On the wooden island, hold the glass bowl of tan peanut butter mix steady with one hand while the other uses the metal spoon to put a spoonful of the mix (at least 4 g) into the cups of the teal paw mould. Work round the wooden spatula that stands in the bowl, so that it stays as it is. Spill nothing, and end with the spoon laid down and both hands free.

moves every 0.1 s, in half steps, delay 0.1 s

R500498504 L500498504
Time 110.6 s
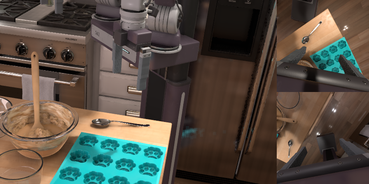C527 R429589565500600500442500582110e457530622 L498613486500600500558500418110e517529545

R502500500500498502500 L500500504500496500500
R504502496498492504494 L501502506504492502495
R507508489499484506500 L499508512508484503500
R510512481499476508492 L500512516511474505494
R513518473499468514500 L500520520517464506500
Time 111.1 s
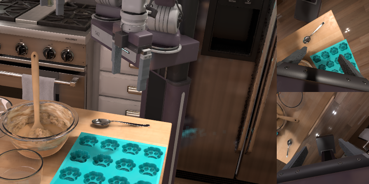C527 R430590563497600500436498577096e458530621 L498615487499600504564504424099e517529544

R518522462498458518491 L498524524521454508492
R522526454496450520500 L497528526525444510500
R525528449496444522492 L495532531527438511492
R525530445496442524500 L495534531529434511500
R527530443497440526491 L495534531529434511493
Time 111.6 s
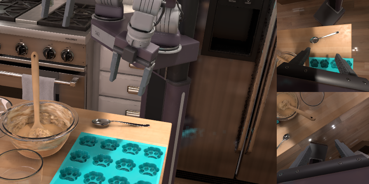C527 R435597551481598494412486544079e463531618 L497623493485597521590522464083e518533538

R527532443494440525500 L493534531529434511500
R525532443494440525494 L493532529529432513492
R523536444496442524500 L493532529529432513500
R522538442496444522495 L494532525529434511493
R522542440496446522500 L494534525529434511500
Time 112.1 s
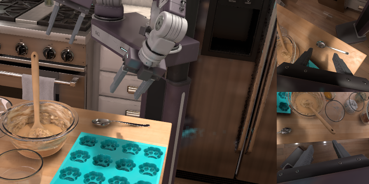C527 R442607535467592477406465495059e469532614 L495632500459586529590533529061e524536533

R520544440496448522495 L494534525529434511492
R519548442496450520500 L494532523529434511500
R517550442496450518496 L494532521529434511492
R517552442496450520500 L496532520529434511500
R516552440496450520497 L496532520529434511494
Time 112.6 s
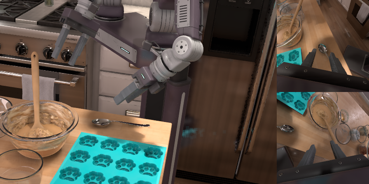C527 R447619519465584460426448456050e472538607 L494641505435574519552525581045e532538530

R517548444496454518500 L498532518529436511500
R515544448496458517500 L498530516527442509496
R512538457495462515500 L499526514521450508500
R509530465497470512497 L499520512517460506500
R506522475497478508500 L499514510513470505500
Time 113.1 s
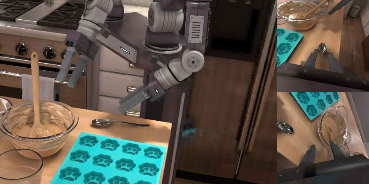C527 R451631505470578445457438434044e472546599 L493649509424566498503506600035e540542527

R502514484497486506500 L501508508508480503500
R501506492498492504500 L501504506504490502500
hold
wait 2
L498498502500500500500
hold
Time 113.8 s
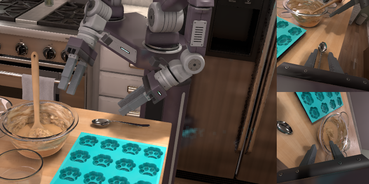C527 R452634502472577442466436431044e472549596 L493651510424564492490500599035e542544526

R498496504
hold
R498498504
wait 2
L500500502500500500497
R498504498 L498506500500500500497
R495512494500500500497 L494512501
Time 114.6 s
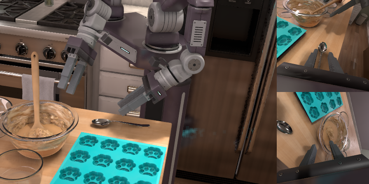C527 R452634502472577442466436432044e471549597 L493651510424564492490500599035e542544526

R493522487 L488522499
R492530481 L486532499500500500496
R492534477498500498497 L486536499
R490532477 L486536499
R490526481 L490530501
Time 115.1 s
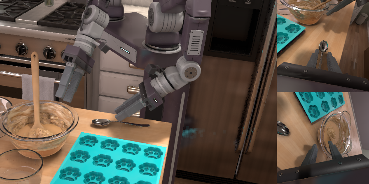C527 R450640498473577442465436432038e471555592 L491658509423564492490500599028e541550521

R493520487 L494522503
R497512492 L498512502
R500506498 L500508502500498498497
R500502502500498500497 L500502502500498498497
R500498502500498500497 L500500502500500500500
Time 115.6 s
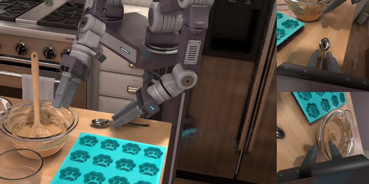C527 R449645494473577442465436432038e470561589 L489663509424564492490500599028e540556517

hold
R500498502500500500497 L500498502500500500497
L500498502500500500497
R500498504500500500497 L500498504500500500497
hold
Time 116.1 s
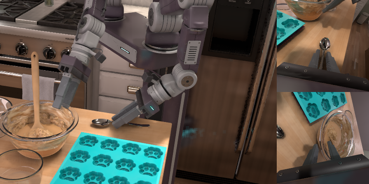C527 R449645494473577442466436431032e469561589 L489663509424564492490500599022e540556517

R498498502498500500497 L500498502500500500497
R498498502
R500498504500500500497 L498498502500500500497
hold
R500498502500500500497 L500498504498500500497
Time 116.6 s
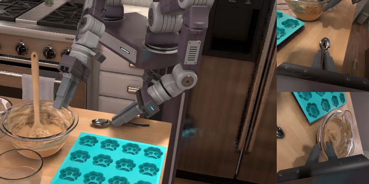C527 R448645494473577441466436432023e469561589 L489663509424564492490499599013e540556517

hold
R500498504500500500497 L500498502500500500497
R500498504
R500498504500500500497
hold
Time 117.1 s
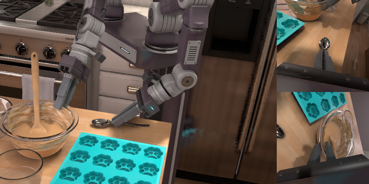C527 R448645494473577442466436431017e469561589 L489663509424564492490500599006e540556517

R500500504500502500497 L500498504500500500497
hold
hold
R500500504500500500500 L500498502500500500506
hold
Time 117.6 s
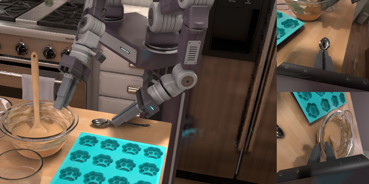C527 R448645494473577442466436432017e469561589 L489663509424564492490500599005e540556517

hold
hold
hold
hold
hold
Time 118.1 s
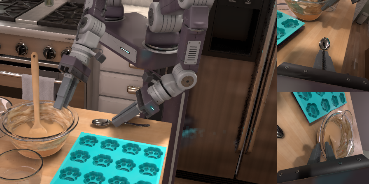C527 R448645494473576442466436432017e469561589 L489663509424564492490499599006e540556517

L498498504
hold
L500496504
hold
hold
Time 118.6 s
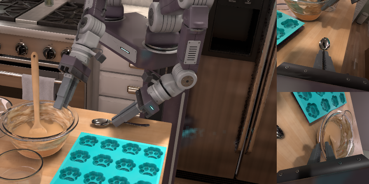C527 R448645494473576442466436432017e469561589 L489663509424564492490500599006e540556517

hold
L500494502498500500490
L500486502
L498470496500502498500
L497456486500504496500
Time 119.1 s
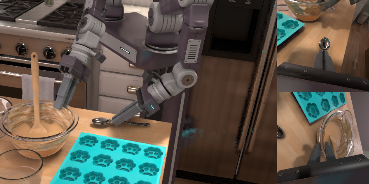C527 R448645494473576442466436432017e469561589 L489662509424564492490500599006e540554518

L495440470499508494500
L494430456499512492500
L490424443499518490500
L486424437499520486500
L480432436496522482500
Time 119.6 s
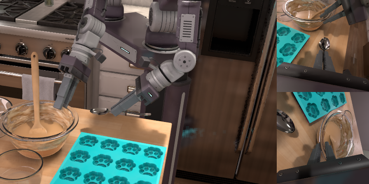C527 R448645494473576441466436432017e469561589 L488647500428569499499501600005e533541527

L472440438494522478500
L466448443492524477500
L463452445489524473500
L461462450487526473500
L459468454485526473500
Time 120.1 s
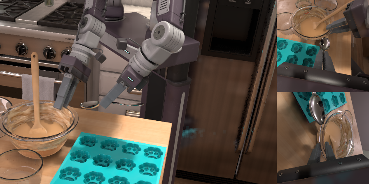C527 R448645494473576442466435432017e469561589 L481632484445583509521504598005e523538530

L460478460484524475500
L461484466482524476500
L459492472482524476500
L457494474482524476500
L457496474480524476500
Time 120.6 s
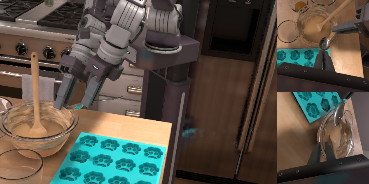C527 R448645494473576442466436432017e470561589 L470627473468595506544509589005e510543527

L459496476480524476500
L462496480482522478500
L466496483486520481500
L477498488489514487500
L485498493493508491500
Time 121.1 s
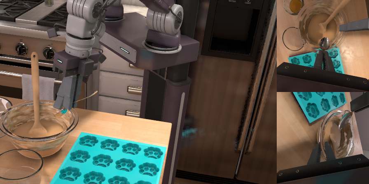C527 R448645494473576442466436432017e470561589 L460627467489599496564511576005e498551526

L494498499496504496500
hold
hold
hold
L498504504498504498500
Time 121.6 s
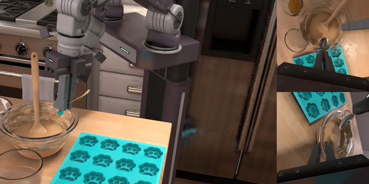C527 R448645494473576442466436432017e470561589 L458627465492599492567511573005e496553526

L497514506497508494500
L493526507493512487500
L491538509490516483500
L489544509490518481500
L489544511490518483500
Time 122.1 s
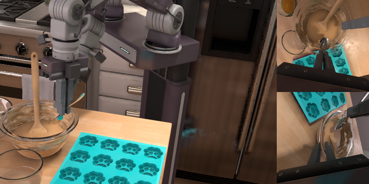C527 R448645494473576442466436432017e470561589 L457631466498599490572509569005e492555527

L491540511493514487500
L495534511497508490500
L497528510501502494500
L497524510502500496500
L497522510504500498500
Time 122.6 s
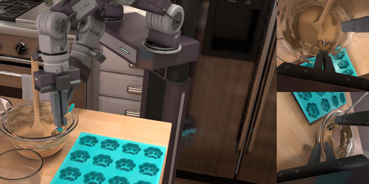C527 R448645494473576442466436432017e470561589 L455642468509598484581502559005e487559527

L499520512504498498500
L499516514506496501500
L497512514509494505500
L498506516511492509500
L498500518511492513500
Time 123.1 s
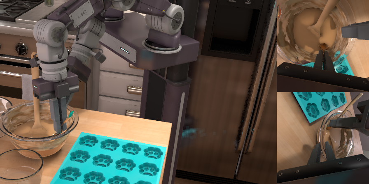C527 R448645494473576442466436432017e470561589 L454648470510599488579499561005e486563526

L498498520511492515500
L500498518513492515500
L500496518513492515500
L500492516511494515500
L501488512511496515500
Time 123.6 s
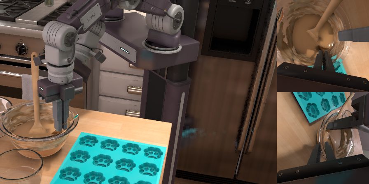C527 R448645494473576442466436432017e470561589 L453649474498600501574501567005e489561524

L503484508510500515500
L505480506510502517500
L505478506510504517500
L506478503510502517500
L506478499510498517500
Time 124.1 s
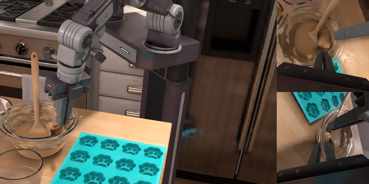C527 R448645494473576442466436432017e470561589 L454645476484598510574505567005e495558522

L506476497512492517500
L506474495514486519500
L505472493514480519500
L505472493516476519500
L505472493516476519500
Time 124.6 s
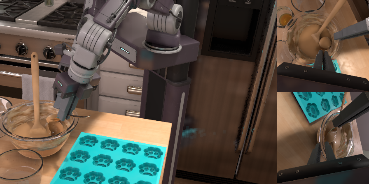C527 R448645494473576441466436432017e469561589 L455639474467593518566509575005e502558519

L505474491516476519500
L505474493516478517500
L505476493516478517500
L504480498511484513500
L502486500507490509500
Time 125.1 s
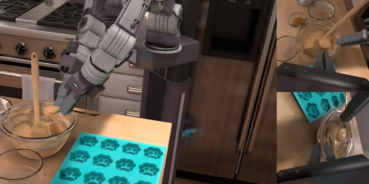C527 R448645494473576441466436432017e469561589 L456633472449583522548506588005e508559516

L500492502502494504500
hold
hold
hold
hold
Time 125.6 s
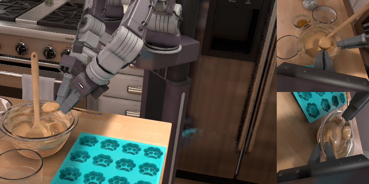C527 R448645494473576442466436432017e469561589 L457631471445581522543505590005e510558516

hold
hold
hold
hold
L506498499498498500500
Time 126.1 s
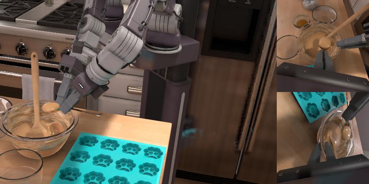C527 R448645494473576442466436432017e469561589 L457632471445581522543505590006e510558516

L516496494496496500500
L529496489494492503500
L541496484492490503500
L554494477490486503500
L564494472488484501500
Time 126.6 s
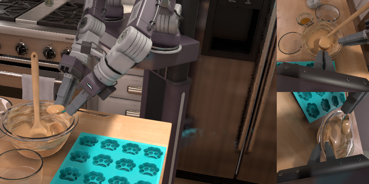C527 R448645494473576442466436432017e469561589 L462631469443581516538509592006e514555517

L567496469486482501500
L565500470486484501500
L562504472482488500500
L560508472478492498500
L558514472474498497500
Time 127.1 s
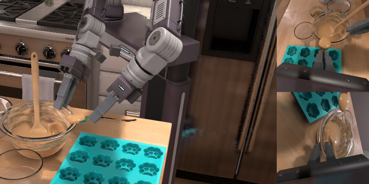C527 R448645494473576442466436432017e469561589 L478632460440580498525521594006e523549520

L556518473469502495500
L550520473467508495500
L544518476467514495500
L534518479466524497500
L524514482464532497500
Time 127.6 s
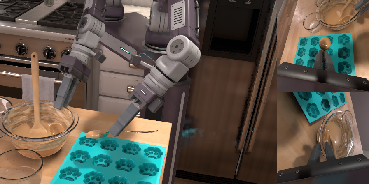C527 R448645494473576441466436432017e469561589 L491636453442579480528542586006e529548521

L514512483462540500500
L507508485460544500500
L501506488458546500500
L499502490458546500500
L497500494456546502500
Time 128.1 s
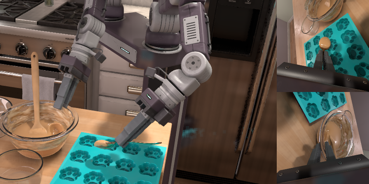C527 R448645494473576441466436432017e469561589 L495640447434571475554568550005e534555516

L496500496454544502500
L494498499454542502500
L492496501452542503500
L492496505452540503500
L493496507450538503500
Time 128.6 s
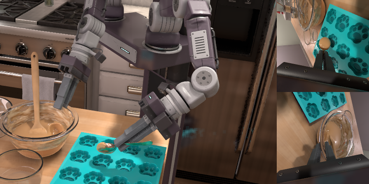C527 R448645494473576441466436432017e469561589 L494641446423560477562578496005e537562513

L493494507448538503500
L495496511448536503500
L495496513448534505500
L495494515446532505500
L497494514444532505500
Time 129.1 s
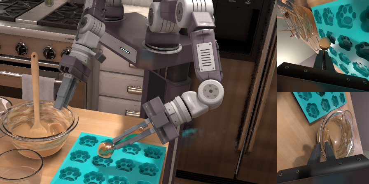C527 R448645494473576441466436432017e469561589 L492640447415549480551568448005e540569511

L498494516444530503500
L498496518444528503500
L500496520446526505500
L502498518452522505500
L501498514458518504500
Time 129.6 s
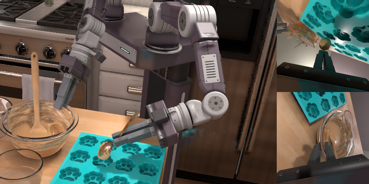C527 R448645494473577441466436431017e469561589 L491640451407534483527530409005e543575510

L501498512470512503500
L501498510482508502500
L499498506492504501500
hold
hold
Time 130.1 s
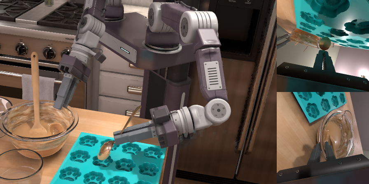C527 R448645494473577441466436431017e469561589 L492640453405528486517508402005e544578509

L500498504
hold
hold
L498502502498500500500
L496510502
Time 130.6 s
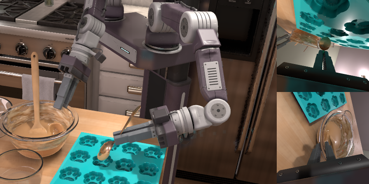C527 R448645494473576441466436432017e469561589 L492640453405528486517508402005e544578509

L494516503
L492520503
L494518503
L496512502
L506506503
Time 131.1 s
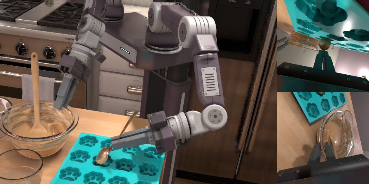C527 R448645494473576441466436432017e469561589 L490644452405528486517507402005e544582508

L515502507
L521502508
L519502508
L506500503
L492500501
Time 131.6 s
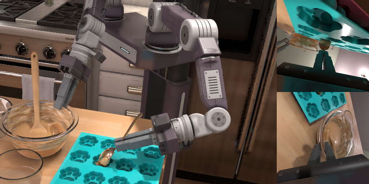C527 R448645494473576441466436432017e469561589 L493645453405527485517507402005e546583508

L480500498
L478500498
L492502501
L509502505
L519502508
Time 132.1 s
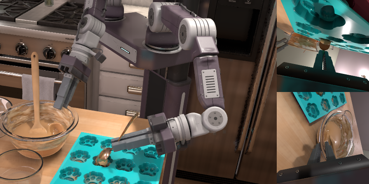C527 R448645494473576441466436432017e469561589 L491645452405527486517507402005e544583508

L521500508
L506500503
L490500501
L480500498
L480500498
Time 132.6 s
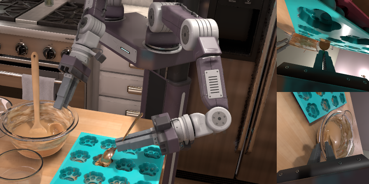C527 R448645494473576441466436432017e469561589 L493645453405527486517507402005e545583508

L492500501
L509500505
L519502508
L519500508
L506500503
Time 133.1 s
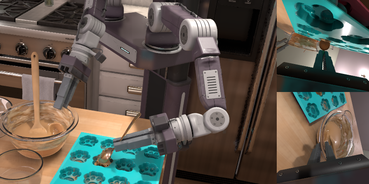C527 R448645494473576441466436432017e469561589 L492645453405527485517507402005e545583508

L490500501
L480500498
L478500498
L492500501
L509500505
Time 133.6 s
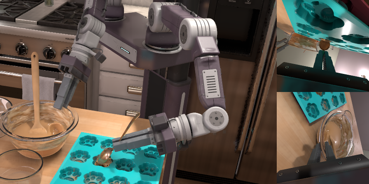C527 R448645494473576441466436432017e469561589 L491645453405528486517507402005e544583508

L519500506
L521500506
L511494505
L500488504
L492480501
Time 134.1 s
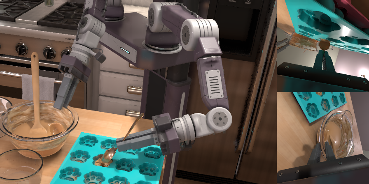C527 R448645494473576441466436432017e469561589 L494645453405527486517507402005e546583509

L490476501
L492476503
L494478503
L496484502
L498490502
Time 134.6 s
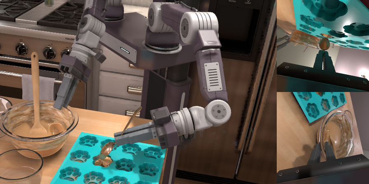C527 R448645494473576441466436432017e469561589 L492640453405528485517507402005e545578509

hold
hold
hold
L500496504508498501500
L499494506518494500500
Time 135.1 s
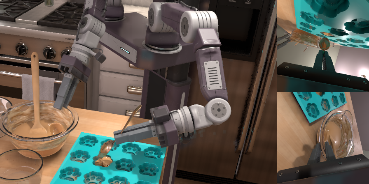C527 R448645494473576441466436432017e469561589 L492639453405528486517507402005e544578509

L499492510532490501500
L497492514544486502500
L498494516556482501500
L496496520566480502500
L496498524570478501500
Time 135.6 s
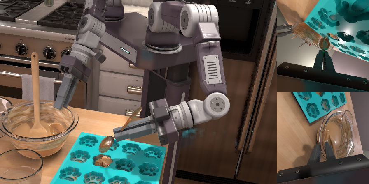C527 R448645494473576442466436432017e469561589 L492638455406532485527538411005e544573510

L497502528570476501500
L497506534568474499500
L500508538568472499500
L500510540568470499500
L500514542568470501500
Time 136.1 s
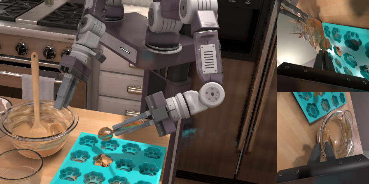C527 R448645494473576442466436432017e469561589 L491640462410541487542580458005e542564513

L498516546566470502500
L499516550566468500500
L499518554566466498500
L500520558566466500500
L500520560566464500500
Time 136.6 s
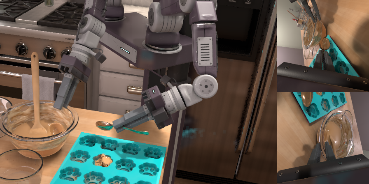C527 R448645494473576442466436432017e469561589 L491644474414549488545586524005e542557516

L498520562564464500500
L498522564564464498500
L497524569564462498500
L497524571562460498500
L495524573560460498500
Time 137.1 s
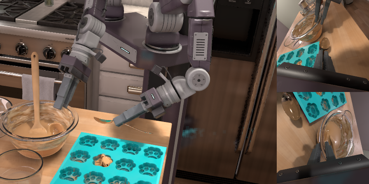C527 R448645494473576442466436432017e469561589 L491650490418556490527555579005e541552519

L495522571558460496500
L494522567554462497500
L493524555544468498500
L494526543532478499500
L497524526520488500500
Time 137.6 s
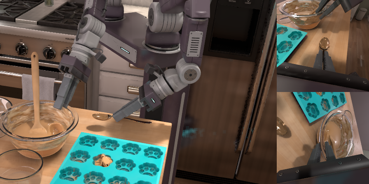C527 R448645494473576442466436432017e469561589 L490657506423563491496509599005e540551520

L499522514508494499500
L500516504502498500500
L500512502
L500506502
L500502502
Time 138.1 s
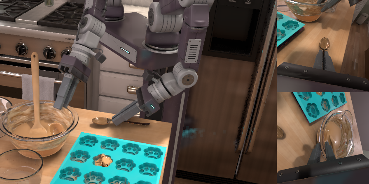C527 R448645494473576442466436432017e469561589 L489662509423564492490500599005e541555517

hold
hold
hold
R500500504500500500525 L498498502500500500534
L498500502
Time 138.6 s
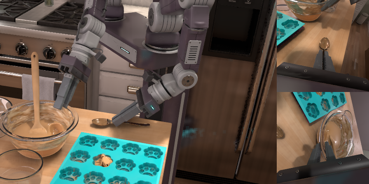C527 R448645494473576442466436432017e469561589 L489663509423564492490500599005e541556517

L500500502
hold
hold
R500496504
hold
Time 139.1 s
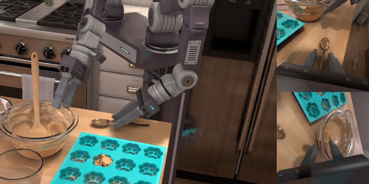C527 R448646494473577442466436431042e469561589 L489663509423564492490500599039e541556517

hold
hold
hold
hold
hold
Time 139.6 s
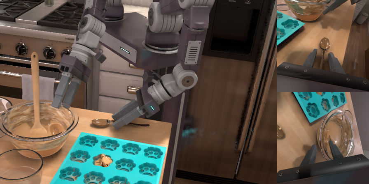C527 R448645494473577442466436431042e469561589 L489663509423564492490500599039e541556517

hold
R500496504 L500496504
R503492508 L500490504
R505486514 L502482504
R508478519 L504474504
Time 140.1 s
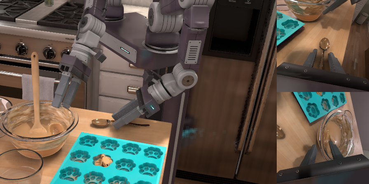C527 R449645494473577442466436432042e470560589 L489662509423564492490500599039e541555517

R508470525 L506466503
R511462531 L506456503
R512454537 L508446503
R512450541 L511440505500500500500
R512446543 L513436505
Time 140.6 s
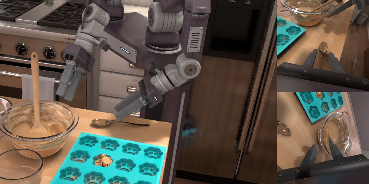C527 R451637500473576441466435432042e471551595 L491653509424564492490500599039e541546524

R514446543 L513436505
R514450541 L512440503
R511456535 L510448503
R506468525 L506462501
R504480518 L502476502
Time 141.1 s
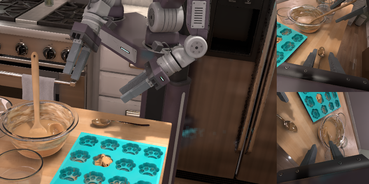C527 R455624510473576441466435432042e473539605 L494638510424564492489500599039e539534537

R501492510 L500486502
R500496504
hold
hold
hold
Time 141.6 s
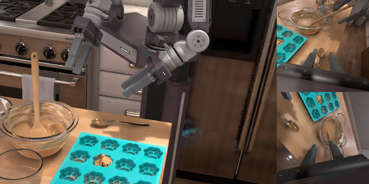C527 R455621512473576442466436432042e473537607 L495634510424564492490500599039e539532540

hold
hold
hold
hold
hold
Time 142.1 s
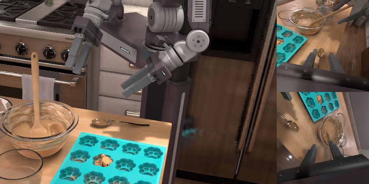C527 R455621512473576442466436432042e473537607 L495634510424564492490500599039e539532540

hold
hold
hold
hold
hold
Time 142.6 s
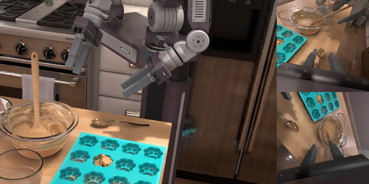C527 R455621512473577442466436432042e473537607 L495634510424564492490500599039e539532540

hold
hold
hold
hold
hold
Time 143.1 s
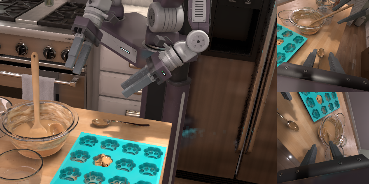C527 R455621512473576442466436432042e473537607 L495634510424564492490500599039e539532540

done
